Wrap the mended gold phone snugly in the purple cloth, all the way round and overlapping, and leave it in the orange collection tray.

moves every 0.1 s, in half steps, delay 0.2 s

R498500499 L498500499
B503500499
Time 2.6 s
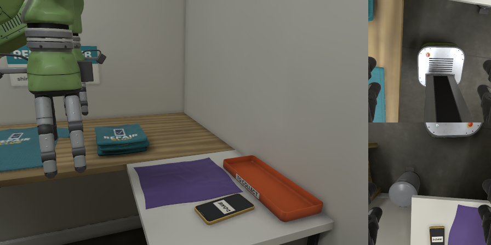C517 R454538345500600500457500590126t518426647i518574647m482574647r482426647e390503312 L429537418500600500543500410126t518574647i518426647m482426647r482574647e358502405

B510501498
B519502495
B529503493
B537503490
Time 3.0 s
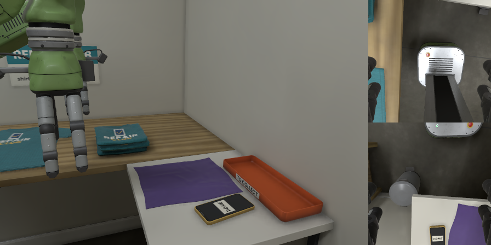C517 R456538345500600500457500590126t518426647i518574647m482574647r482426647e392503313 L430537418501600500542500409126t518574647i518426647m482426647r482574647e359502406

B545503489
B551504487
B555505486
B556505486
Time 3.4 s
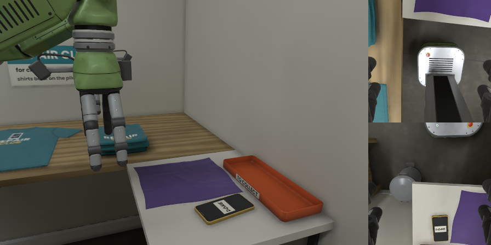C517 R471538351500600500460500592126t518426647i518574647m482574647r482426647e404503320 L448537425500600500540500408126t518574647i518426647m482426647r482574647e374502414

B557504486
B556504486
B554504486
B550504487
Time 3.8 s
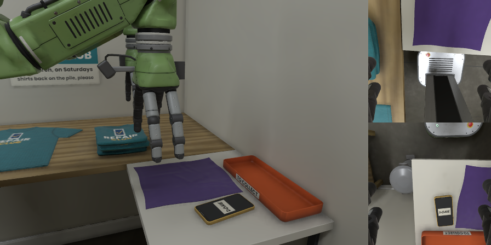C517 R495538360500600500465500594126t518426647i518574647m482574647r482426647e429503332 L476538434500600500535500406126t518574647i518426647m482426647r482574647e404502428

B545503488
B537503491
B529503493
L493496497 B519502495
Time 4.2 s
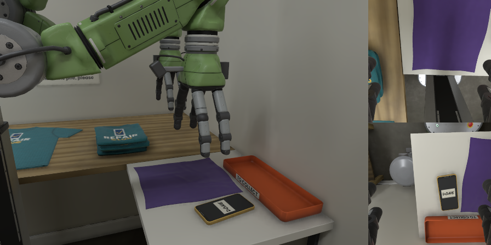C517 R511538364500600500468500595126t518426647i518574647m482574647r482426647e442503338 L494538439500600500532500405126t518574647i518426647m482426647r482574647e419502434

B510501497
hold
hold
hold
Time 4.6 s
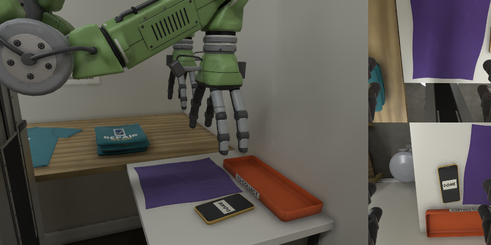C517 R518538366500600500469500595126t518426647i518574647m482574647r482426647e449503341 L501538441500600500531500405126t518574647i518426647m482426647r482574647e428502438

hold
hold
hold
hold
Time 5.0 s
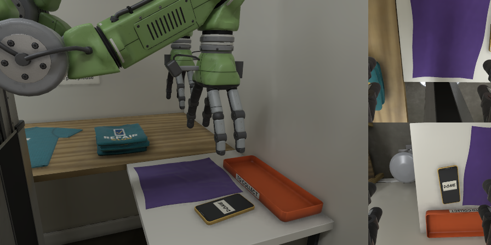C517 R517538366500600500469500595126t518426647i518574647m482574647r482426647e449503342 L501537441500600500531500405126t518574647i518426647m482426647r482574647e429502438

hold
hold
R501514509500498500500t500503500i500497500m500497500r500503500 L506512507499500502500t500497500i500504500m500504500r500496500
R509536521500496500500t500509500i500491500m500491500r500509500 L520530516499500504500t500491500i500509500m500509500r500491500
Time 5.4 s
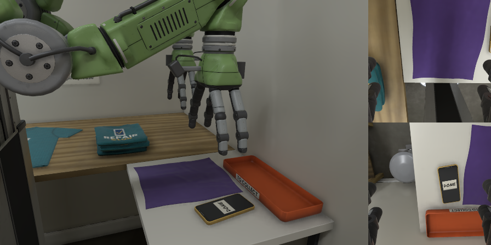C517 R517538366500600500469500595126t518426647i518574647m482574647r482426647e450503342 L501537441500600500531500405126t518574647i518426647m482426647r482574647e429502438

R521562536500492500500t500512500i500488500m500488500r500512500e523542507 L537552527497500507500t500488500i500512500m500512500r500488500e518510503
R529582547500490500500t500510500i500489500m500489500r500511500 L551570536496500511500t500490500i500511500m500511500r500489500
R533594555500490500500t500507500i500489500m500489500r500511500 L559580542497500514500t500493500i500511500m500511500r500489500
R533598559501490498500t500506500i500489500m500489500r500511500e532548516 L562584545497500514500t500494500i500511500m500511500r500489500e546514509
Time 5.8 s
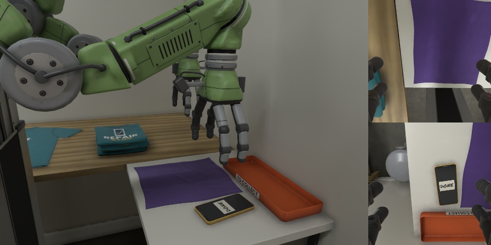C517 R520548371500600500465500594110t518437647i518563647m482563647r482437647e453509342 L506546445496600498531500405111t518564647i518437647m482437647r482563647e434503438

R531600559503488499500t500505500i500490500m500490500r500510500 L562586545495500513500t500495500i500511500m500511500r500489500
R526600555503490499500t500506500i500496500m500496500r500504500 L559586541495500513500t500494500i500511500m500511500r500489500
R521602540501492496500t500507500i500497500m500497500r500503500 L546588532497502507500t500493500i500511500m500511500r500489500
R512600524t500503501i500491500m500491500r500509500 L528590521499502504500t500492500i500511500m500511500r500489500
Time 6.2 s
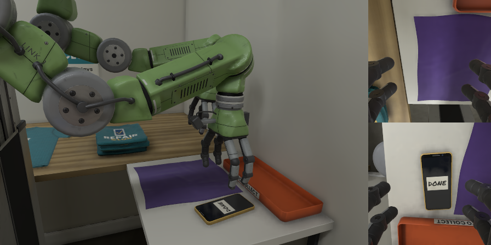C517 R527569384499600499457500590090t518444647i518551647m482551647r482449647e461519346 L519564454483598495531500405090t518556647i518450647m482450647r482550647e451505442

R503580510503498499500t500498500i500499500m500499500r500501500 L511572511t500491500i500512500m500512500r500488500
R497554501t500502500 L501548503t500491500i500512500m500512500r500488500
R494528498t500503499 L496524499t500491500i500512500m500512500r500488500
Lt500491500i500512500m500512500r500488500
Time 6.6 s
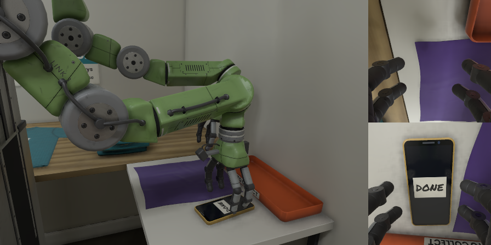C517 R530590389499600499455500589084t518448647i518548647m482548647r482452647e464527349 L525582458479598494530500405063t518544647i518465647m482465647r482535647e463511446

L498500499t500488500i500511500m500511500r500489500
Lt500488500i500506500m500506500r500494500
Lt500487500i500504500m500504500r500496500
Lt500496499i500506498m500506498r500494498
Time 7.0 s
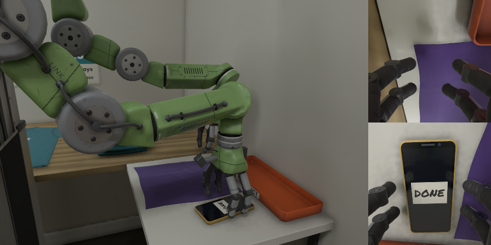C517 R530591389500600500455500589082t518451647i518549647m482549647r482451647e464527349 L525583458480598494530500405037t518531647i518477647m482477647r482523647e462511446

Lt500490497i500517494m500517494r500483494
Lt500498500i500501500m500501500r500499500
R498504499 Lt500492498i500506498m500506498r500494498
R498508499 Lt500500501i500491503m500491503r500509503
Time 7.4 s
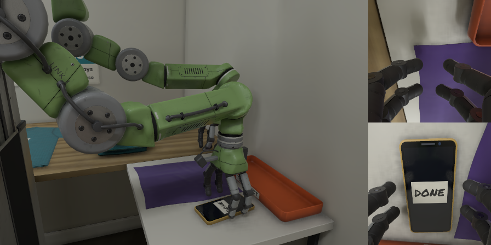C517 R530591389500600500455500589082t518451647i518549647m482549647r482451647e464527349 L525583458480598494530500405017t518521645i518488644m482488644r482512644e462511446

R498510499
R500510500
R498510499
R498510499
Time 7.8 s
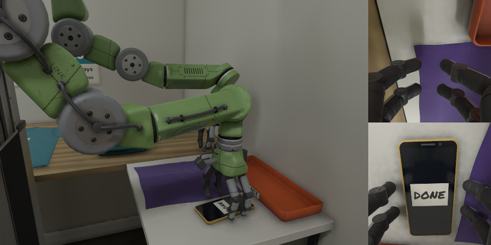C517 R530593389500600500455500589082t518451647i518549647m482549647r482451647e464527349 L525583458480598494530500405023t518520646i518481646m482481646r482519646e462511446

R498512499
R498510499
R498498499
hold
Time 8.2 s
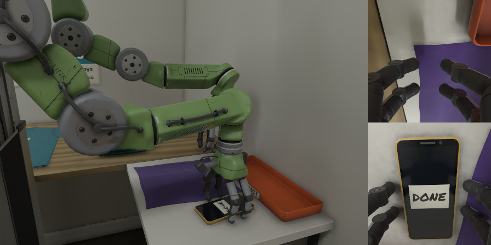C517 R530595389500600500455500589082t518451647i518549647m482549647r482451647e464528349 L525583458480598494530500405025t518520646i518479647m482479647r482521647e462511446

hold
R498500499
hold
Rm500499500
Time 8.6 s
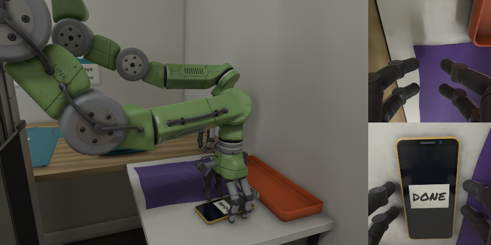C517 R530594389500600500455500589082t518451647i518549647m482550647r482450647e464528349 L525584458480598494530500405025t518520646i518479647m482479647r482521647e463511446

Rt500502500
Rt500507500i500494500m500494500r500506500
R498500499t500511500i500489500m500489500r500511500
Ri500489500m500488500r500511500
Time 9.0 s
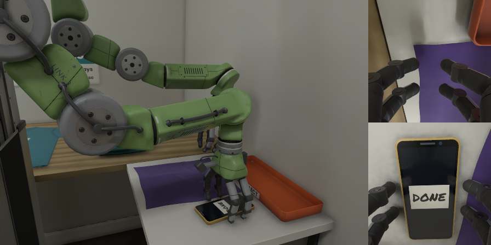C517 R530594389500600500455500589079t518454647i518548647m482549647r482451647e464528349 L525583458480598494530500405025t518520646i518479647m482479647r482521647e462511446

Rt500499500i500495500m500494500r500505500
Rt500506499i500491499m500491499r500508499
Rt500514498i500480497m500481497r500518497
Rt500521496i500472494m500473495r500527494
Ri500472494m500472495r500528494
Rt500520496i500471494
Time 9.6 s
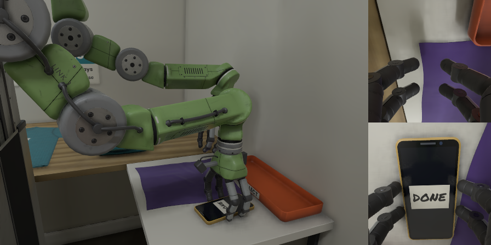C517 R530595389500600500455500589066t518459646i518541647m482541646r482459647e464528349 L525583458480598494530500405025t518520646i518479647m482479647r482521647e462511446

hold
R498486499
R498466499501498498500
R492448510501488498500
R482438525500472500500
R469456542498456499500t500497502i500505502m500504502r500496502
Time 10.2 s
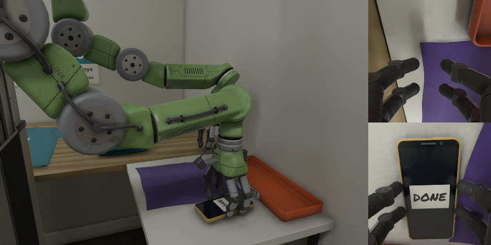C517 R530591389500600500454500589065t518460646i518541647m482541646r482460646e464527348 L525583458480598494530500405025t518520646i518479647m482479647r482521647e462511446

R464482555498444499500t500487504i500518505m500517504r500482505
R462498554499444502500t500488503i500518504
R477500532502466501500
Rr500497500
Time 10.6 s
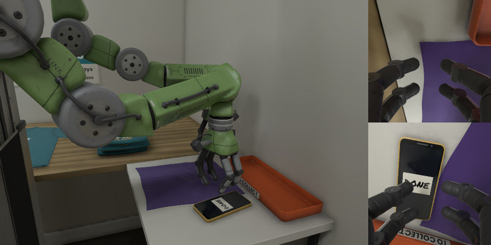C517 R524583397501600500430501571041t518470646i518527646m482527646r482473646e463525350 L525583458480598494530500405025t518520646i518479647m482479647r482521647e462511446

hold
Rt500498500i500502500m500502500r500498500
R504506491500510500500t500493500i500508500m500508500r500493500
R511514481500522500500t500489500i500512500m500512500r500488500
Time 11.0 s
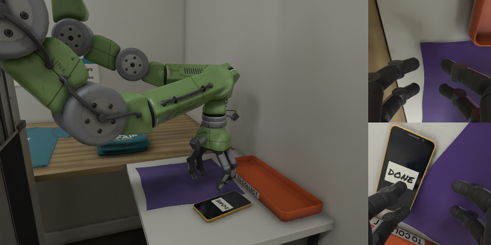C517 R522583401501600500420500560054t518465647i518535647m482535647r482465647e463525350 L525583458480598494530500405025t518520646i518479647m482479647r482521647e462511446

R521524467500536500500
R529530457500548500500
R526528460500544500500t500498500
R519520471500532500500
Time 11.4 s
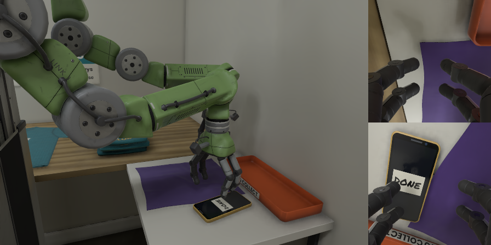C517 R524586397500600500430500572074t518455647i518545647m482545647r482455647e463526349 L525583458480598494530500405025t518520646i518479647m482479647r482521647e462511446

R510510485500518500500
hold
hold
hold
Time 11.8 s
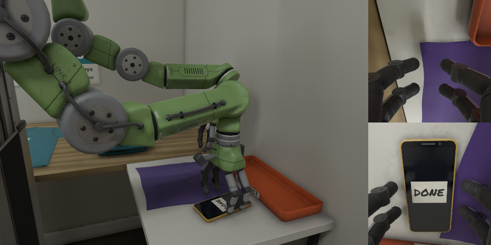C517 R529591391500600500450499587077t518453647i518547647m482547647r482453647e464527349 L525583458480598494530500405025t518520646i518479647m482479647r482521647e462511446

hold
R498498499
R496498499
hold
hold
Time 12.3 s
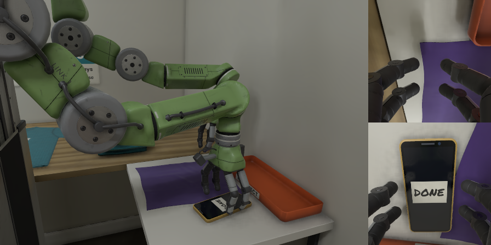C517 R529591391500600500450500587077t518453647i518547647m482547647r482453647e464527349 L525583458480598494530500405025t518520646i518479647m482479647r482521647e462511446

hold
R501508498
R501518498502500501500
R499520497
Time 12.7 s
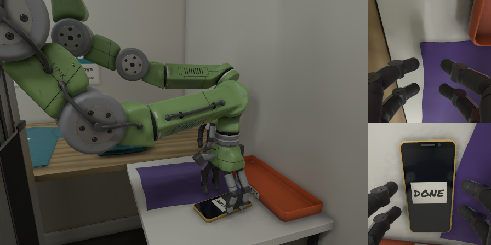C517 R529591391500600500450500587077t518453647i518547647m482547647r482453647e464527349 L525583458480598494530500405025t518520646i518479647m482479647r482521647e462511446

R499516497
R498508499
hold
hold
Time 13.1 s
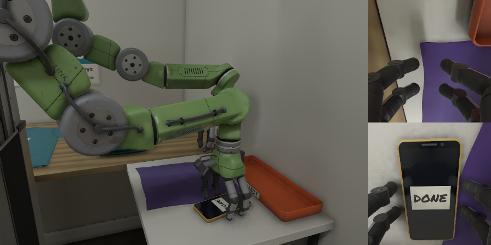C517 R529595391499600501450499587077t518453647i518547647m482547647r482453647e464528349 L525583458480598494530500405025t518520646i518479647m482479647r482521647e462511446

Rt500506500i500495500m500494500r500506500
Rt500511500i500489500m500489500r500511500
Ri500489500m500489500r500512500
Rt500502500i500496500m500495500r500504500
Rt500510498i500486498m500485498r500513498
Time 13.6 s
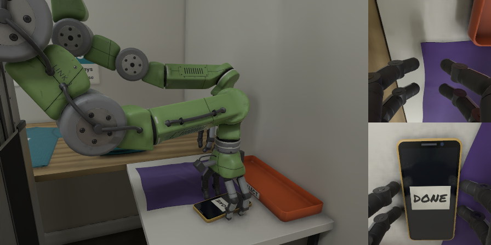C517 R529595391500600501450499587068t518459647i518543647m482542647r482457647e464528349 L525583458480598494530500405025t518520646i518479647m482479647r482521647e462511446

Rt500517497i500475496m500475496r500523496
Rt500520496i500471494m500471494r500527495
Rt500520496m500471494r500527495
hold
Rt500520496r500527495
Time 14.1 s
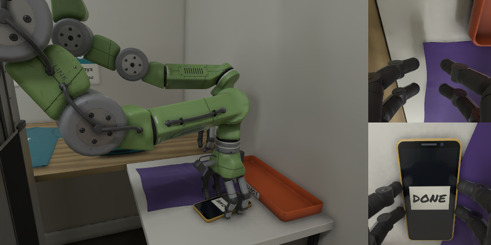C517 R529595391500600501450499587065t519460646i518541646m482540647r482459646e464528349 L525583458480598494530500405025t518520646i518479647m482479647r482521647e462511446

R498500499
R498496499
R498490499
R500480500
R499470502
R497464503
R497470503
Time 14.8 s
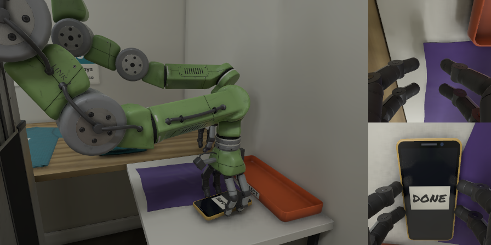C517 R529591391499600501450499587065t519460646i518541646m482540647r482459646e464527349 L525583458480598494530500405025t518520646i518479647m482479647r482521647e462511446

R499482502
hold
hold
R493494508500490500500
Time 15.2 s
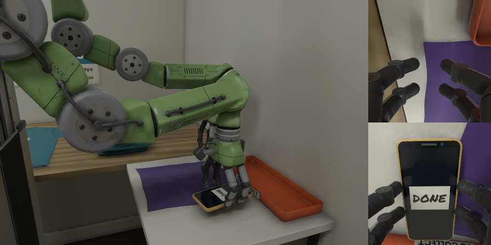C517 R529587391499600501450499587065t519460646i518541646m482540647r482459646e464527349 L525583458480598494530500405025t518520646i518479647m482479647r482521647e462511446

R484488520500476500500
R475484533500460500500
R469482544500448500500
R464486551500440500500
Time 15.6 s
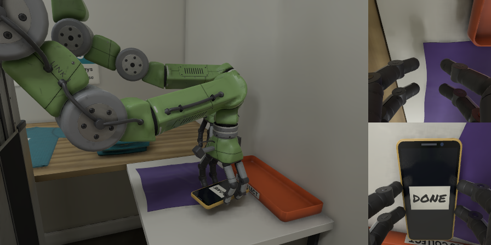C517 R526585395499600501436499577065t519460646i518541646m482540647r482459646e464526349 L525583458480598494530500405025t518520646i518479647m482479647r482521647e462511446

R462490554500438500500
R462496554500436500500
R462496554503436499500
R463498552502438501500
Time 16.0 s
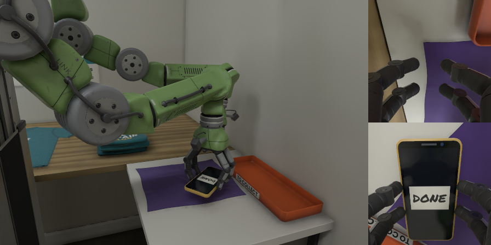C517 R519584405499600500411499546065t519460646i518541646m482540647r482459646e464525351 L525583458480598494530500405025t518520646i518479647m482479647r482521647e462511446

R463498552500438500500
R462498554501436498500
R464502551501440498500
R473526539502454501500
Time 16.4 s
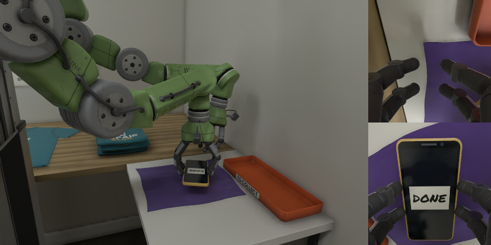C517 R510584419500600500400500493065t519460646i518541646m482540647r482459646e465524356 L525583458480598494530500405025t518520646i518479647m482479647r482521647e462511446

R481550523502472501500
R490548509502488501500
R497534501
R500516496
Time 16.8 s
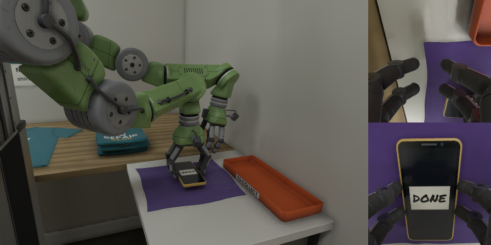C517 R506592425500600500405500469065t519460646i518541646m482540647r482459646e466525359 L525583458480598494530500405025t518520646i518479647m482479647r482521647e462511446

hold
hold
hold
R500498500t500515498i500478497m500478497r500521497
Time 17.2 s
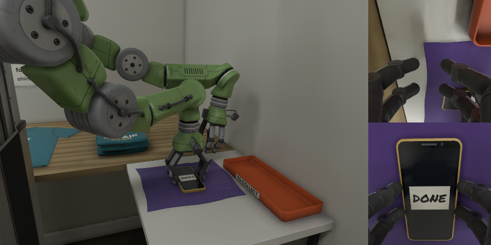C517 R506594425500600500405500470065t519460646i518541646m482540647r482459646e466526359 L525583458480598494530500405025t518520646i518479647m482479647r482521647e462511446

Rt500505500i500492500m500492500r500507500
Rt500499500i500501500m500501500r500499500
Rt500499500i500501500m500501500r500499500
Rt500498500i500502500m500502500r500498500
Rt500498500i500502500m500502500r500498500
Rt500495500i500505500m500505500r500495500
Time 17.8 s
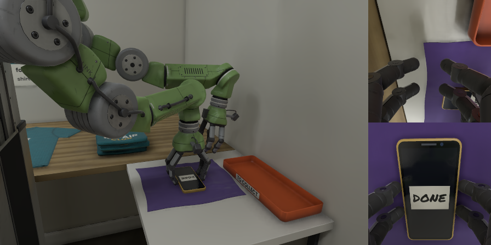C517 R506594425500600500405500470069t519458647i518543647m482543647r482457647e466525359 L525583458480598494530500405025t518520646i518479647m482479647r482521647e462511446

Rt500495500r500495500
hold
hold
hold
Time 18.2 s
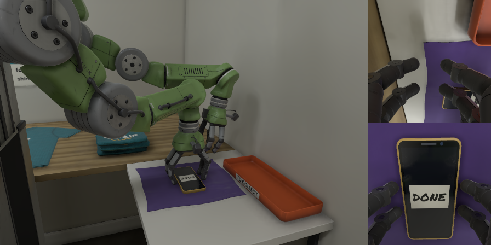C517 R506594425500600500405500470077t519454647i518547647m482546647r482454647e466525359 L525583458480598494530500405025t518520646i518479647m482479647r482521647e462511446

R498490499
R498480499
R498468499
R497464497
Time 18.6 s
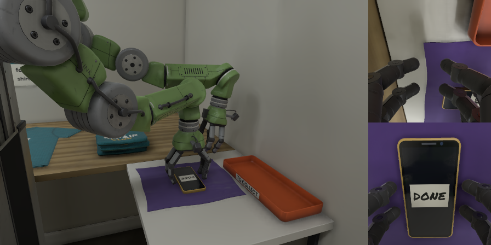C517 R506593425500600500405500470080t519452647i518548647m482548647r482452647e466525359 L525583458480598494530500405025t518520646i518479647m482479647r482521647e462511446

R499474497
hold
hold
hold
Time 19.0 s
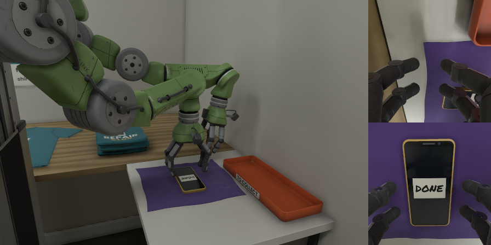C517 R506587425500600501405500470080t519452647i518548647m482548647r482452647e465524359 L525583458480598494530500405025t518520646i518479647m482479647r482521647e462511446

hold
R506498496498510499500t500503500i500498500m500498500r500503500
R515498493496522500500t500509500i500492500m500492500r500508500
R528496489495538502500t500512500i500488500m500489500r500512500
R537494486494550504500t500511500i500488500m500488500r500512500
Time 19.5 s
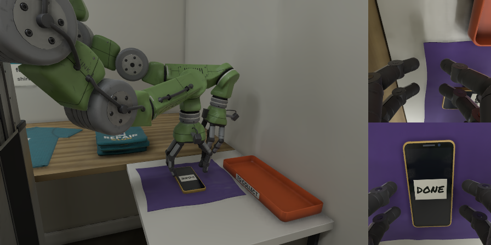C517 R508587424500600499403499477074t519455647i518546647m482545647r482455647e466524360 L525583458480598494530500405025t518520646i518479647m482479647r482521647e462511446

R545492483492558504500t500511500i500488500m500488500r500512500
R546492481492562504500t500512500i500488500m500488500r500512500
R546492481492564504500t500512500i500488500m500488500r500512500
R546492481490562503500t500503499i500496499m500496499r500503499
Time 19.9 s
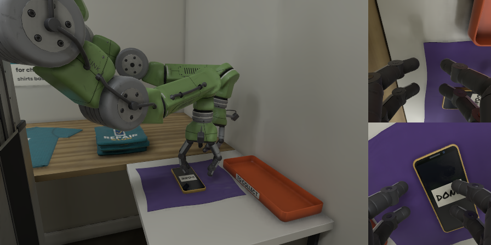C517 R516586421496600495401497513049t519468647i518533647m482533647r482467647e470523363 L525583458480598494530500405025t518520646i518479647m482479647r482521647e462511446

R546494481490562503500t500508498i500488497m500488497r500512497
R546494481492562504500t500503500i500496500m500496500r500504500
R546492479492562504500t500505499i500494499m500494499r500506499
R546492481492562504500t500510497i500487496m500486496r500513496
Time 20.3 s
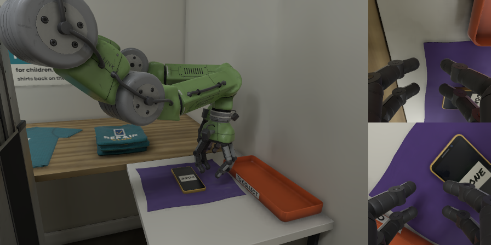C517 R526585417490599492418496557027t519478646i518522645m482522645r482478645e477521366 L525583458480598494530500405025t518520646i518479647m482479647r482521647e462511446

R544494480492560504500t500501500i500499500m500498500r500501500
R541494481492556504500t500497502i500504502m500504502r500496502
R533492487495544502500
R521494491496528500500
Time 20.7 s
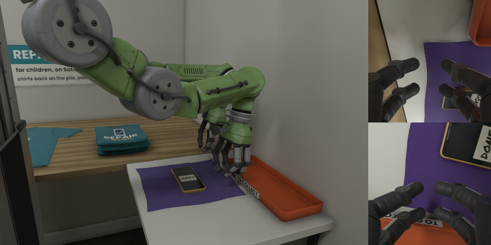C517 R536584413483598493452498588015t518484645i518515644m482514644r482485644e486519369 L525583458480598494530500405025t518520646i518479647m482479647r482521647e462511446

R508498495497514501500
Rt500499500
hold
hold
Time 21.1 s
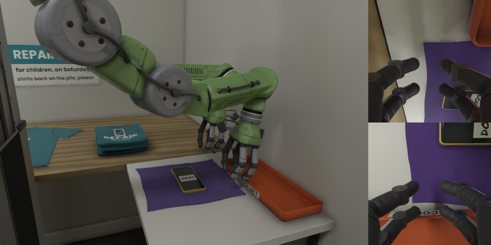C517 R540583411480598494470500595025t519480647i518521647m482521647r482479646e490518369 L525583458480598494530500405025t518520646i518479647m482479647r482521647e462511446

R499512497501504498500 L500510487500496500500
R500528494501508498500 L502522477500494500500
R500540494500508500500 L501536479500494500500
R501544496 L501544485
R500536500 L501538492500498500500
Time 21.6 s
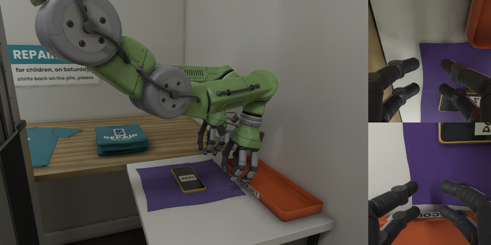C517 R540586411480598494473500596026t519479647i518521647m482521647r482479646e490519369 L525586456480598493532500405025t518520646i518479647m482479647r482521647e463512445

R498522499 L499522497
L498508499
hold
Lt500501500
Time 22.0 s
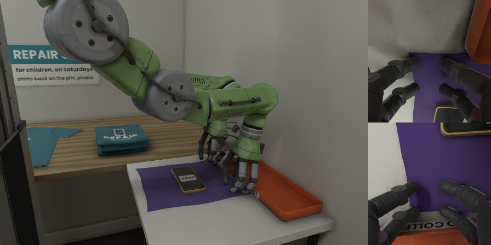C517 R541594411480598495474500597026t519479647i518521647m482520646r482479646e491520369 L526594454480598493534500406025t518520646i518480646m482479647r482521647e464515445

Rm500501500
Rt500503500i500497500m500498500r500502500 Lt500498500i500502500m500503500r500497500
R496504500t500506500i500495500m500496500r500504500 L497504497t500496500i500504500m500505500r500495500
R496504505i500495500 L498504493m500505500r500495500
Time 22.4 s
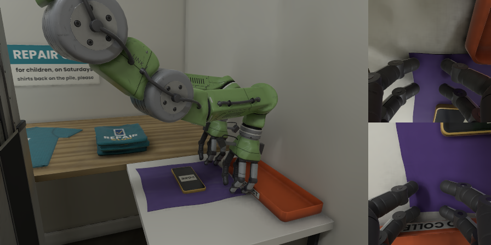C517 R541594411480598495474500597026t519479647i518521647m482520646r482479646e491520369 L526594454480598493534500406025t518521646i518480646m482479647r482521647e464515445

R496504505t500506500i500495500m500496501r500504501 L498504493t500496501i500504501m500505500r500495500
R494504504t500506500i500495500m500496501r500504501 L498504493t500496501i500503501m500505500r500495500
R494504504t500505500i500495500m500496501r500504501 L498504493t500496501i500504501m500505500r500495500
R494504504t500506500i500495500m500495500r500505500 L499504491t500495500i500505500m500505500r500495500
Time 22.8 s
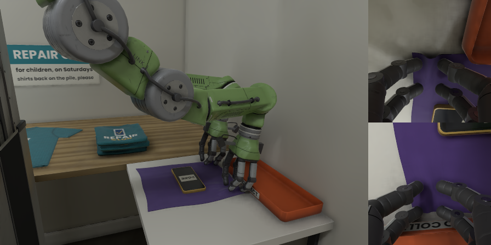C517 R540594412481598495474500597013t519486647i518515647m482516646r482483646e491520370 L526594453481598493534500406017t518516647i518484646m482485647r482515647e464515445

R494506504t500505500i500495500m500495500r500505500 L499504491t500495500i500505500m500505500r500495500
R496506505t500505500i500495500m500495500r500505500 L498504493t500495500i500505500m500505500r500495500
R495504502t500506500i500494500m500496500r500504500 Lt500495500i500504500m500505500r500495500
R496502499t500506500i500494500m500496501r500504501 L496502499t500495500i500504500m500506500r500494500
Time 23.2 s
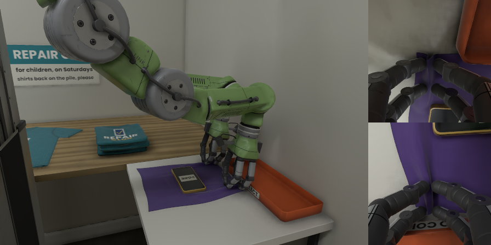C517 R540594413481598495474500597000t519493647i518510647m482510646r482489646e491520371 L527594452481598493534500406005t518510647i518489646m482491647r482509647e465515444

R493486497i500493499m500496500r500504500 L494488498t500495500i500505500m500506500r500494500
R487468495i500492499m500495500r500505500 L488470498t500494499m500507499r500493499
R475448493i500492498m500493499r500507499 L477450493t500493499i500507499
R458440486m500492499 L459444489500502500500t500495498i500506498m500508497r500493497
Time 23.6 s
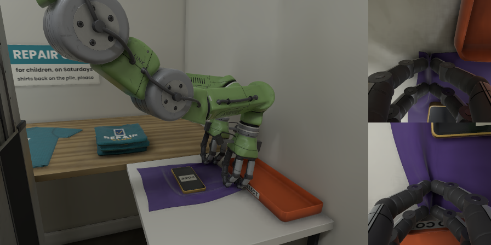C517 R539592414480598495474500597000t519496648i518508649m482508648r482491647e491520371 L527592451480598493534500406001t518507648i518491648m482493649r482507649e464515444

R438442479500498500500m500495499r500508499 L441446482t500489495i500514494m500516493r500484493
R420450474t500510496i500486494m500489495r500511495 L423452477t500484492i500522489m500523488r500477488
R405468469499496502500t500515493i500479490m500481490r500519491 L410468472501502503500t500482490i500525487m500526486r500474486
R399486468t500519490i500473485m500474485r500524486 L404486470499504502500m500525486
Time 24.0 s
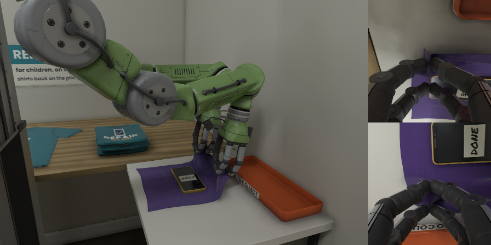C517 R527579410481598495473500596000t519496649i518507649m482508649r482492649e479522363 L515580448481598493533500406000t518506648i518491648m482495648r482505648e450513441

R404510470499496502500t500518490m500475486 L410508472499504502500
R414528472499496502500e441510452 L419526478t500482491
R432542477e455508462 L436540482499502502500
R451550484499498502500 L454548485499502502500
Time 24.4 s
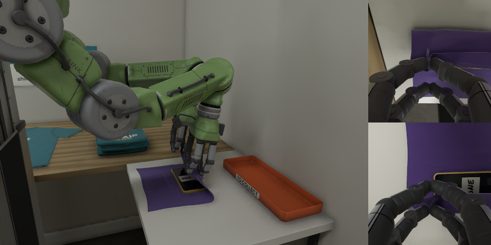C517 R509579404481598495471500596000t519497648i518507649m482507648r482492648e468524355 L498579443481598494531500405000t518506648i518491648m482495648r482505648e435514439

R471550491 L471548491
R487542495 L486538497
R495524496 L496522499
L498508499
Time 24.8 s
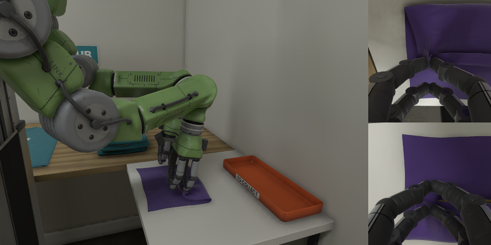C517 R500589401481598494470500595000t519497648i518507649m482507648r482492648e460527348 L489589440480598494530500405000t518506648i518491648m482495648r482505648e426517438

R498500499
hold
hold
hold
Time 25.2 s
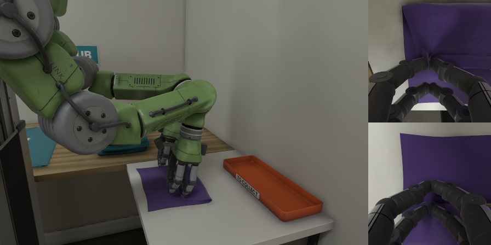C517 R500591401480598494470500595000t519497648i518507649m482507648r482492648e460528348 L489591440480598494530500405000t518506648i518491648m482495648r482505648e425518438

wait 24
R500500496t500517491m500476487 L497500503i500524488r500476486
R501498492t500509494i500483490m500485491r500515491 L495498507t500490494i500516492m500515491r500485491
R502496488t500494497i500500495m500501496r500499496 L494496511t500504497i500500496m500498496r500502496
R504492484t500484499i500513498m500512498r500488498 L493490512t500513498i500489498m500486498r500514498
R502482484t500485499i500515499m500513499r500485500 L492482514t500513499i500485500m500485499r500515499
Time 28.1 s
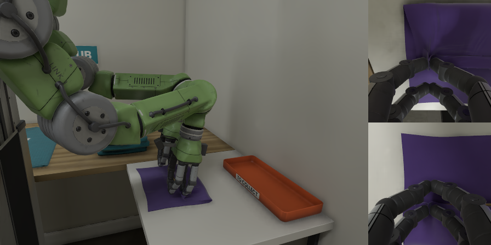C517 R500591400480598494470500595000t519496648i518507648m482508648r482493647e460528347 L489590441480598493530500405000t518508648i518492647m482495648r482505648e425518438

R499472487t500488500i500513501m500513500 L492472510t500511500m500487501r500513501
R483466489t500495500m500506501r500494501 L479466499t500504501i500494501
R464464488 L460464487
R441472482 L438472479t500499500
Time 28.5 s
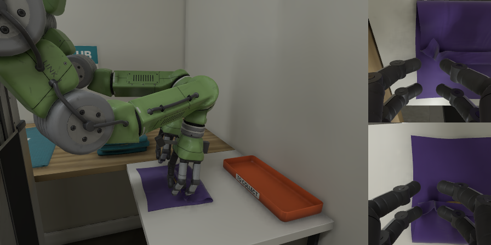C517 R500586397480598494470500595024t519480646i518520646m482521646r482479646e458526345 L487586444480598493530500405026t518522646i518479646m482481646r482519646e423516437

R423484477 L423484473e423492495
R419498476 L419498472
R427508479 L424506474
R444510485 L442508478
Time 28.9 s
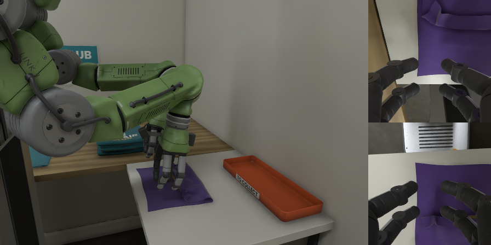C517 R487581393481598494470500595026t519479646i518521646m482522647r482479647e450525336 L473581439481598494530500405026t518521646i518479646m482479647r482521646e407513436

R465508491 L463508486
R484504496499500502500 L483506494
hold
R500500500 L500500500
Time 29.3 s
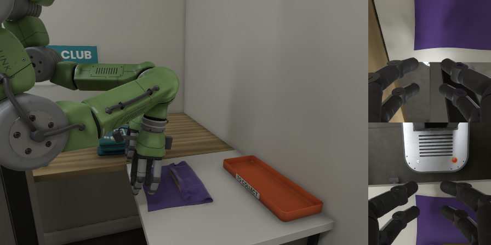C517 R476583391481598494470500595026t519479646i518521646m482522647r482479647e447526330 L463582435481598494530500405026t518521646i518479646m482479647r482521646e399512437

hold
hold
R500504500500504500500 L501504498500496500500
R502512501500508500500 L503512499500492500500
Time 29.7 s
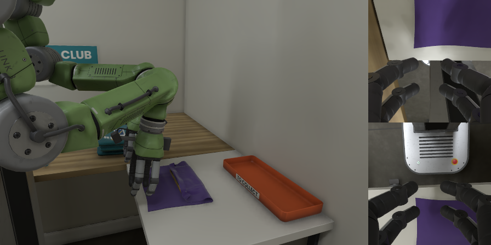C517 R476583390480598494470500595026t519479646i518521646m482522647r482479647e447526330 L462583435480598494530500405026t518521646i518479646m482479647r482521646e398512437

R503522503500514500500e500502500 L506522502500486500500e503524497
R503532503500516500500e500498500 L506530502500482500500e501534496
R502536501500512500500 L504536500500486500500
R502536501 L503538499
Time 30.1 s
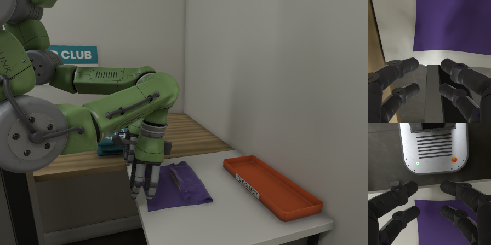C517 R476587391480598495477500597026t519479646i518521646m482522647r482479647e447526330 L463586435481598492538500407026t518521646i518479646m482479647r482521646e399514437

R502528501 L500530500
R500518500 L500518500
R498508499 L500508500
R499504497
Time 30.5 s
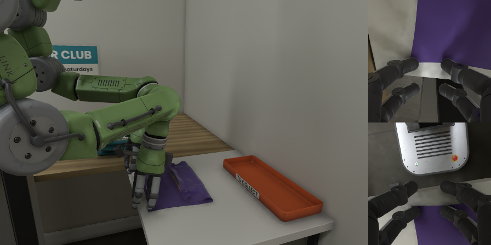C517 R477593391480598496481500598026t519479646i518521646m482521647r482479647e447527330 L463593435481598491542500409026t518521646i518479646m482479647r482521646e400519436

Rr500501500 Li500500501
hold
Rt500502500i500498500m500498500r500503500 L498502499500500500500t500498500i500502500m500503500r500498500
R499504502t500505500i500495500m500495500r500505500 L499502497t500496500i500504500m500505500r500495500
R499504504 L502502494i500504500
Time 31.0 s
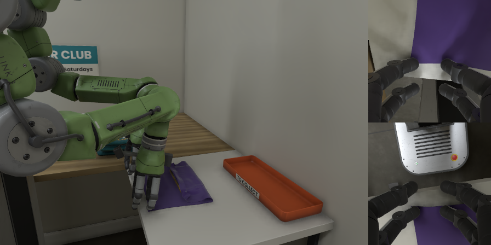C517 R477594391480598496481500598026t519479646i518521646m482521646r482479647e447527330 L463594435481598491542500409026t518521646i518479646m482479647r482521646e400519436

R499504504t500505500i500495500r500505500e501500503 L503502493t500496500i500504500m500505500r500495500e503512503
R499504504t500505500i500495500m500495500r500505500e503500503 L502502494t500496500i500504500m500505500r500495500e501512503
R498504506i500495500r500505500e503502503 L502502494t500496500m500505500r500495500e501510503
R497504507t500505500i500495500m500496500r500505500e503500503 L503502493t500496501i500504501m500505500r500495500e503510503
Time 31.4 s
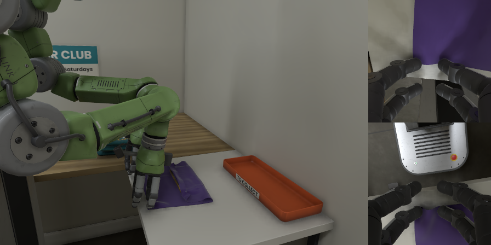C517 R477594392480598496481500598017t519484646i518516646m482518646r482483646e447527330 L464594434481598491542500409018t518516646i518483646m482484647r482516646e400520437

R498504506t500504500i500495500m500496500r500505500e503498503 L503502493t500496501m500505500r500495500e503510503
R498504506t500505500i500495500m500496500e501496503 L502502494t500496501i500504501m500505500r500495500e503508503
Rt500505500i500495500r500504500 Lt500495500i500505500m500505500r500495500
R500500500t500505500i500495500m500497501r500504500 L501500498t500495500i500505500m500505500r500495500
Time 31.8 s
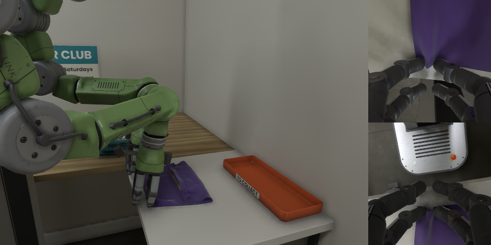C517 R476594394480598496481500598004t519490646i518510647m482512646r482488646e448527331 L465594433482598491542500409007t518510647i518487646m482490647r482510647e400522438

R502488501t500505500i500495500m500497501 L502488501t500495500i500505500m500505500r500495500
R506472502t500505500i500494500m500496501r500504501 L505472504t500494500i500505500m500506500r500494500
R516456504t500506499i500493499m500494500r500504500e503496510 L515456506t500493499i500506499m500507499r500493499
R525450507500498500500m500493499r500505500e507498520 L527450508500502500500t500496499i500508499
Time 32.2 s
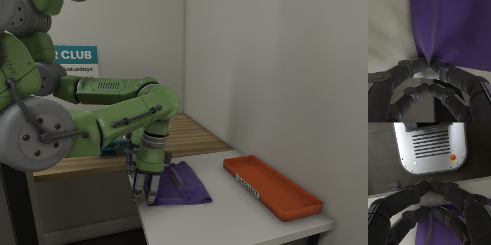C517 R476593394480598496481500598000t519494647i518507648m482509647r482491646e449527332 L465593432481598491542500409001t518507647i518490647m482493648r482507647e400522438

R542448514500496500500m500492499r500507499e517490534 L543450512500504500500t500493497i500509497m500510496r500491496e520492499
R559452518500494500500r500508499 L558452517500506500500t500487493i500517492m500518491r500483491
R577462523500494500500t500506497i500490496m500492496r500507497 L574462526501506503500t500481490i500524487m500524486r500476486
R586472526500494500500t500511495i500483492m500485492r500514493 L586474528501508503500t500481490i500525487m500525486r500475486
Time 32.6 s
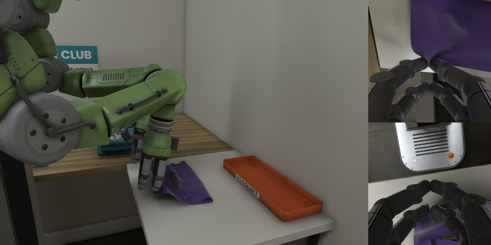C517 R482583396480598496479500598000t519495648i518507649m482508649r482492648e450525336 L470582434482598491541499409000t518507649i518491649m482494649r482506649e405520437

R590488527500492500500t500516492i500477488m500478488r500521488 L589490529500508500500
R588506527498492499500t500518491i500473486m500474486r500524487 L586506528500508500500
R577522523498494499500 L576520526500508500500
R566532518501494498500 L564532522501506498500
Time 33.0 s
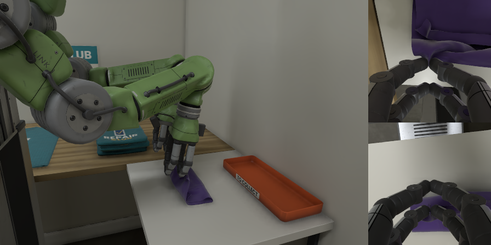C517 R502577402479598495473500596000t519496648i518506649m482508648r482493648e464522351 L490577441480598493535500406000t518506648i518491648m482495648r482505648e429519438

R546542513 L548540516501504496500
R531544509501498498500 L531544509
R515542506 L515542506501502498500
R506536502 L506536502
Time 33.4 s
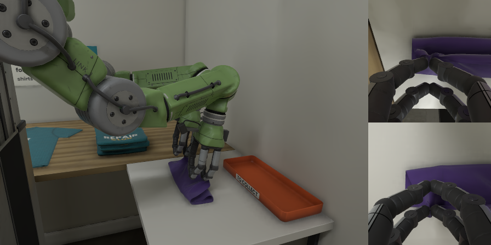C517 R516585406479598493470500595000t519496648i518506649m482508648r482493648e472524358 L503585445479598493531500405000t518506648i518491648m482495648r482505648e440522440

R501522498 L500520500
R499508497501500498500
hold
L498502499
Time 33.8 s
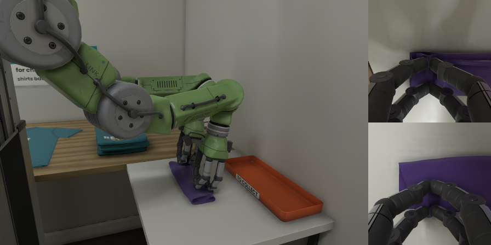C517 R517591406480598494470500595000t519496648i518506649m482508648r482493648e473525359 L505591446480598494530500405000t518506648i518491648m482495648r482505648e441523440

hold
hold
hold
hold
hold
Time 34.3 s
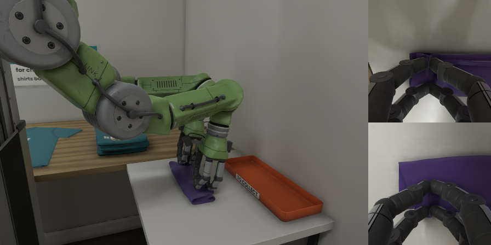C517 R517591406480598494470500595000t519496648i518506649m482508648r482493648e473525359 L505591446480598494530500405000t518506648i518491648m482495648r482505648e441523440

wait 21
R500498494 L495500502
R502496488t500508495i500484491m500484492r500514492 L493498506t500486492i500520489m500520489r500481489
R504488484t500480502i500513500m500513500r500486500 L493494512t500498496i500507495m500505495r500495495
R503476480t500460501i500540499m500540499r500460500 L492488516t500509498i500494498m500491498r500509498
R503460480t500456500i500547499m500546498r500454501 L492474516t500511499i500490500m500487499r500512499
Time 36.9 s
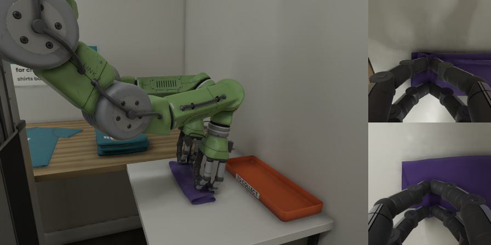C517 R518590405480598494470500595000t519493648i518506648m482510648r482494646e472525358 L505590447480598493530500405000t518507648i518492647m482495648r482506647e441523440

R502450488500496500500i500538498m500536498r500463498 L489458513501500498500t500512500i500488501
R494458504503478499500t500483497 L474444507505500487500t500506501i500493501r500507501
R487474518505460498500 L452436503508498478500t500501500i500498500
R481482529506444496500t500496499 L426432502509498476500
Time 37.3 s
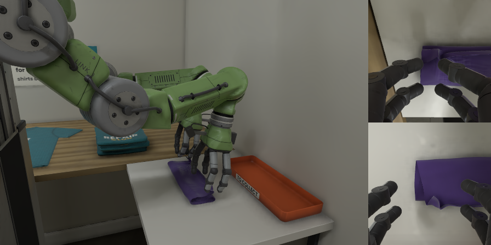C517 R519582402481598494467499594083t519451648i518550648m482552647r482450647e472523357 L503584450482598494530500405020t518519647i518483647m482484647r482516646e439522440

R477486532508436495500r500499500 L408434502508500478500
R478494535508432495500i500501500 L399448501505500487500
R478504535508432495500 L401464501e405486473
R481510533510434495500e490496503 L422480503e434500475
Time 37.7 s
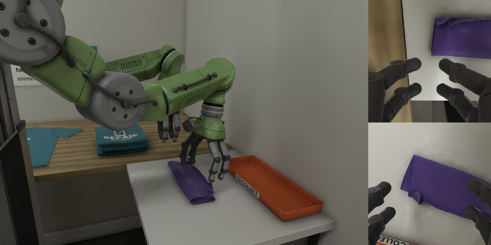C517 R515578408487599492431497572093t519445647i518554647m482555647r482445646e470521358 L487570451500600500531500405021t518518647i518482647m482482647r482518647e416519436

R481514533510434497500 L446488501e458502482
R483516534510434495500 L473494498
R481518533510432495500
R479516533510434495500
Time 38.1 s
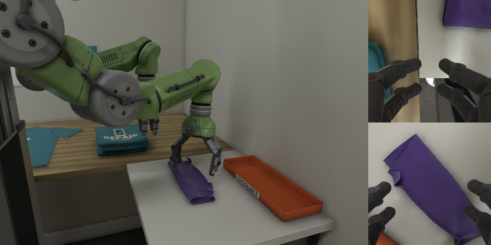C517 R511581416494600493404496529094t519445647i518555647m482555647r482445646e468520359 L473565451501600500531500405021t518518647i518482647m482482647r482518647e400517431

R481514529508440495500 L498500499
R485510522508452496500
R490508515505468498500
R495504507503484499500
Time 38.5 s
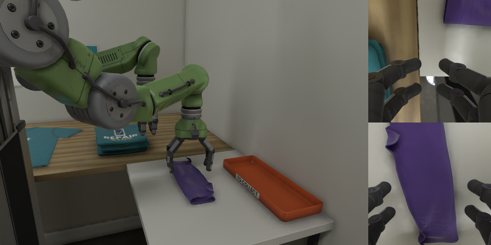C517 R507584423500600498402499482094t519445647i518555647m482555647r482445646e466522359 L472566451500600500531500405021t518518647i518482647m482482647r482518647e400517431

hold
hold
hold
hold
hold
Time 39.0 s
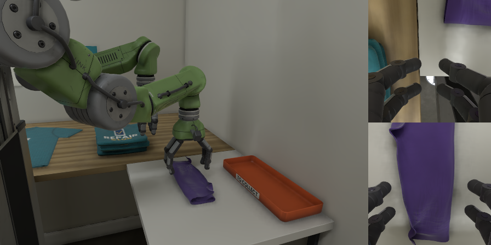C517 R507585425500600500404500471094t519445647i518555647m482555647r482445646e466522359 L472566451500600500531500405021t518518647i518482647m482482647r482518647e400517431

L499498497
R499500497
hold
L498500499
hold
R500502500e500486500 Le496488499
R502512501e501490503
R504522501502502501500
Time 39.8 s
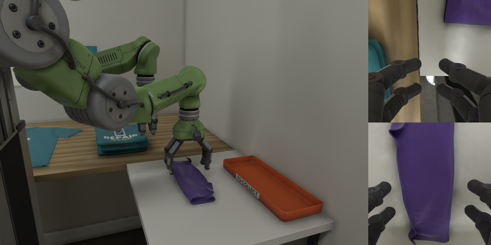C517 R507585425500600500404500471094t519445647i518555647m482555647r482445646e466522359 L472566451500600500531500405021t518518647i518482647m482482647r482518647e399517431

R503536499
R501538498
R499532497
R498520499
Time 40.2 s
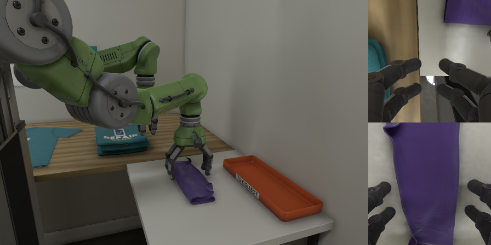C517 R507591425500600500404500472094t519445647i518555647m482555647r482445646e466522360 L472566451500600500531500405021t518518647i518482647m482482647r482518647e399516430

hold
hold
R499502497t500503500i500497500m500497500r500504500
Rt500509500i500492500m500492500r500509500
Rt500512500i500488500m500488500r500513500
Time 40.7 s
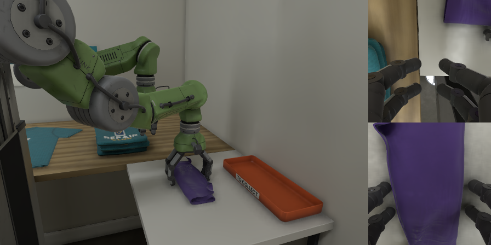C517 R507595425500600500404500472094t519445647i518555647m482555647r482445646e467523360 L472566451500600500531500405021t518518647i518482647m482482647r482518647e399516430

Ri500487500m500488500r500513500
Rt500505500i500487500m500488500r500513500
Rt500503500i500488500m500489500r500506500
Rt500504500i500495500m500495500r500505500
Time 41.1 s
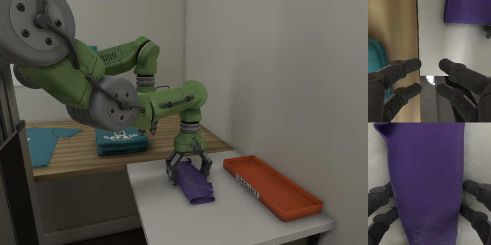C517 R507595425500600500404500472075t519456647i518547646m482546646r482455646e467523360 L472566451500600500531500405021t518518647i518482647m482482647r482518647e399516430

Rt500507500i500495500m500495500r500501500
Rt500505500m500499500r500501500
Rt500503500m500495500r500505500
Rt500510499i500485499m500485499r500515499
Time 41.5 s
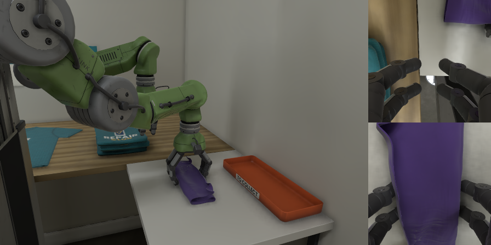C517 R507595425500600500404500472071t519457647i518544646m482544647r482457646e466523360 L472566451500600500531500405021t518518647i518482647m482482647r482518647e399516430

Rt500516498i500475497m500476497r500524497
Rt500519497i500472496m500472496r500527496
hold
Rr500526495
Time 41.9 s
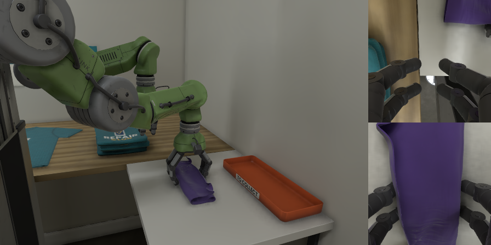C517 R507595425500600500404500472070t519457647i518544646m482544646r482458646e466523360 L472566451500600500531500405021t518518647i518482647m482482647r482518647e399516430

hold
R501498498
R501486498
R500468500
R504440500m500472495
R514420497501500498500
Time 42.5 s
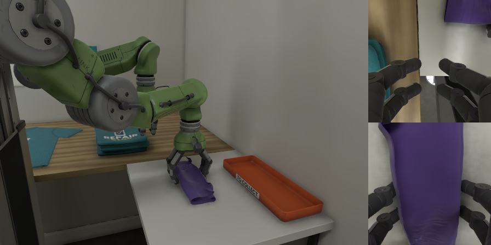C517 R508592425500600500404500472070t519458647i518544646m482544647r482459646e466522360 L472566451500600500531500405021t518518647i518482647m482482647r482518647e399516430

R546432492500498496500
R580458487501498492500
R599480486504498491500
R606494484504498491500
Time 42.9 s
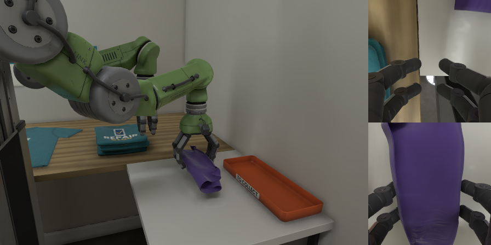C517 R515579424502600501404502471070t519457647i518544646m482544647r482459646e467519360 L472565451500600500531500405021t518518647i518482647m482482647r482518647e399516430

R606498484502498490500
R606498484502498488500
R604498484502496488500
R603498483504496489500
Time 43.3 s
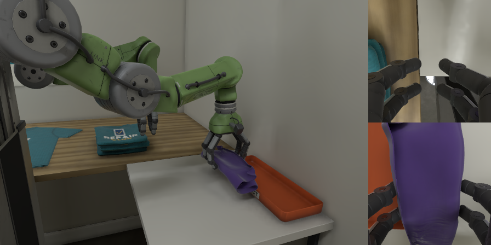C517 R541578420510599503405510470070t519457647i518544646m482544647r482459646e479517365 L472566451500600500531500405021t518518647i518482647m482482647r482518647e399516430

R598498483504498489500
R587502486504498489500t500515498i500479497m500479497r500518498
R554516493t500509499i500486499m500487499r500510499
R520526497t500507499i500489499m500490499r500507499
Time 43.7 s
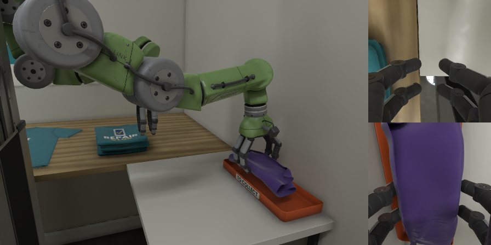C517 R560579417515599506407516468070t519457647i518544646m482543647r482461646e487515368 L472566451500600500531500405021t518518647i518482647m482482647r482518647e399516430

R503518499
R498504499t500510499i500488499m500489499r500507500
Rt500511499i500487499m500488499r500509499
Rt500512499i500485499m500486499r500510499
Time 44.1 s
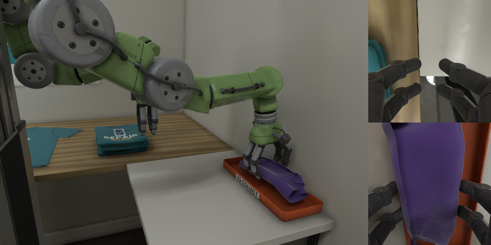C517 R565583417517598506407518468071t519456647i518543646m482542647r482463646e491515369 L472566451500600500531500405021t518518647i518482647m482482647r482518647e399516430

Rt500513499i500484499m500485498r500512499
Rt500514499i500483498m500483498r500513498
Rt500515498i500481498m500482497r500514498
Rt499516498i500480497m500480497r500516497
R496498499t499518498i500478497m500479497r500517497
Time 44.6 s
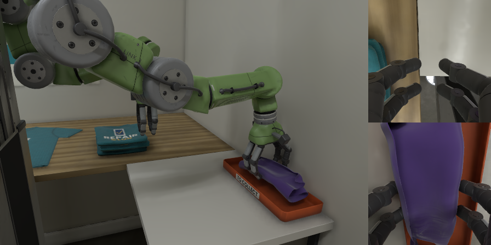C517 R565583417518598506407519468070t519456647i518542646m482541647r482463646e491515369 L472566451500600500531500405021t518518647i518482647m482482647r482518647e399516430

R497506497r500518497
R499518497t500517498i500480497m500480497r500516497
R499528497501500498500t500516498i500481497m500482497r500514497
R499534497t500515498i500482498r500513498
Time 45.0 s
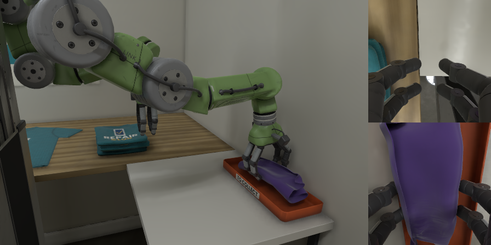C517 R565585417518598506407519468070t518456647i518542646m482541647r482463646e491516368 L472566451500600500531500405021t518518647i518482647m482482647r482518647e399516430

R499530497i500483498m500483498
R500518500t500514498m500484498r500512498
R498508499i500484498
Rm500485498
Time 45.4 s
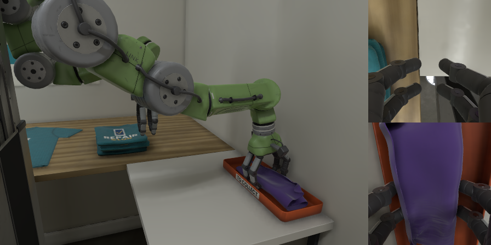C517 R565591417518598507407519468070t519456647i518542646m482541647r482463646e491517369 L472566451500600500531500405021t518518647i518482647m482482647r482518647e399516430

Rr500511498
hold
R498500499498500499500t500513499i500485499
Rt500511499i500489499m500489499r500508499
Rt500499500i500500501m500500501r500498500
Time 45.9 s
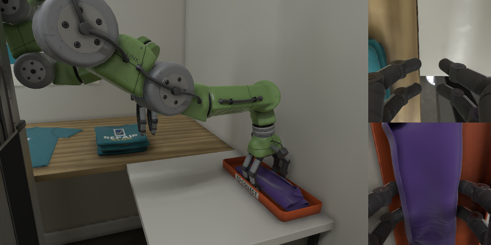C517 R565591417518598507407519468069t519456647i518541646m482541646r482463646e491517369 L472566451500600500531500405021t518518647i518482647m482482647r482518647e399516430

Rt500488501i500514501m500514501r500484502
Rt500488501i500515501m500515501r500484501
hold
Rm500506500
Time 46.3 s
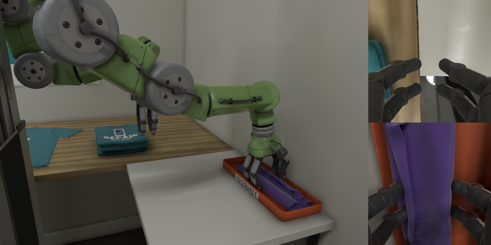C517 R565592417518598506407519468060t519461646i518537647m482537647r482464646e491517369 L472566451500600500531500405021t518518647i518482647m482482647r482518647e399516430

Ri500504500m500504500
Rm500504500
R497500497m500504500
R495498496i500504499m500505499
R493492497
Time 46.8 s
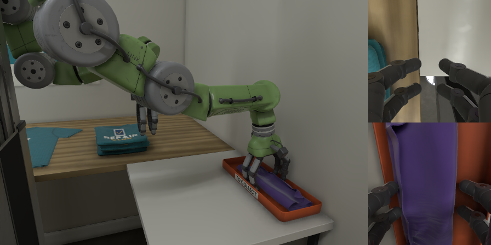C517 R565591417518598506407519468075t519454647i518545647m482545647r482454646e492517369 L472566451500600500531500405021t518518647i518482647m482482647r482518647e399516430

R494486498r500499500
R494478498t500498500i500503500
R494470498i500499500m500500501
R491456496m500498501
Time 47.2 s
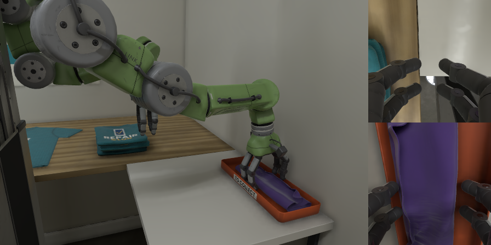C517 R564590416518598506407519468078t519454647i518548646m482548646r482454646e490517368 L472566451500600500531500405021t518518647i518482647m482482647r482518647e399516430

R487442495
R478432483m500498500
R468432466
R454452446
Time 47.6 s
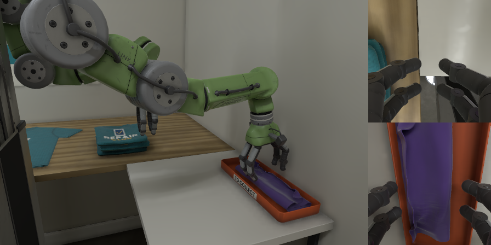C517 R562581416519598506407520468078t519453647i518547646m482548647r482454646e488516367 L472566451500600500531500405021t518518647i518482647m482482647r482518647e399516430

R446474433t500501500
R443488425
R441490424
R441490424e433500451
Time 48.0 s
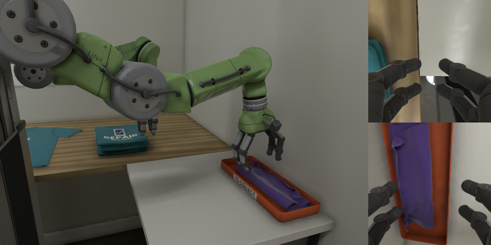C517 R554571406519598507407520468078t519453647i518547646m482547647r482454646e478517359 L472566451500600500531500405021t518518647i518482647m482482647r482518647e399516430

R443490425e432496453
R444492428e433494458 Le498498499
R447496431e437494463 Le500504500
R458494446
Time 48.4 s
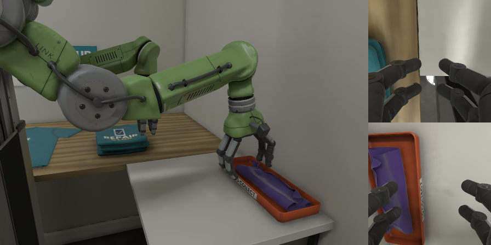C517 R541568390519598507407520468077t519454647i518547646m482547647r482454646e463518348 L472565451500600500531500405021t518518647i518482647m482482647r482518647e399515430

R471496463
R486498482
R496500494
hold
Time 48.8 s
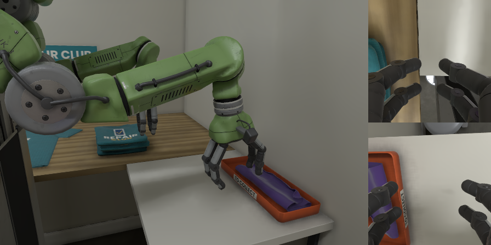C517 R532567378519598507407520468077t519454647i518547646m482547647r482454646e451517342 L472565451500600500531500405021t518518647i518482647m482482647r482518647e399515430

hold
hold
hold
hold
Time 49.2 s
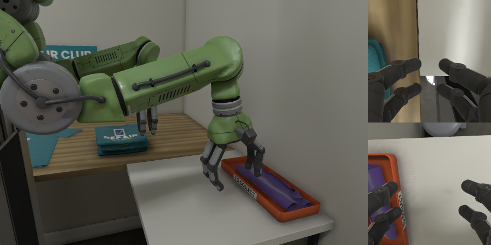C517 R532567378518598506407519468077t519454647i518547646m482547647r482454646e451517342 L472566451500600500531500405021t518518647i518482647m482482647r482518647e399515430

hold
hold
hold
hold
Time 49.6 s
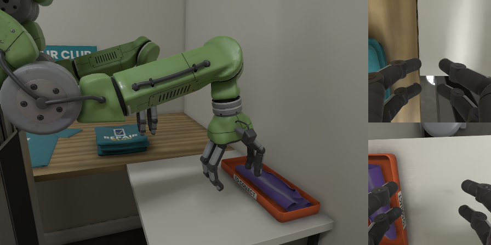C517 R532567377518598506407519468077t519454647i518547646m482547647r482454646e451517342 L472565451500600500531500405021t518518647i518482647m482482647r482518647e399515430

hold
hold
hold
hold
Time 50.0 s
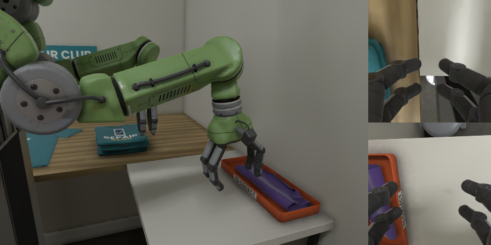C517 R532567378518598506407519468077t519454647i518547646m482547647r482454646e451517342 L472566451500600500531500405021t518518647i518482647m482482647r482518647e399515430

done
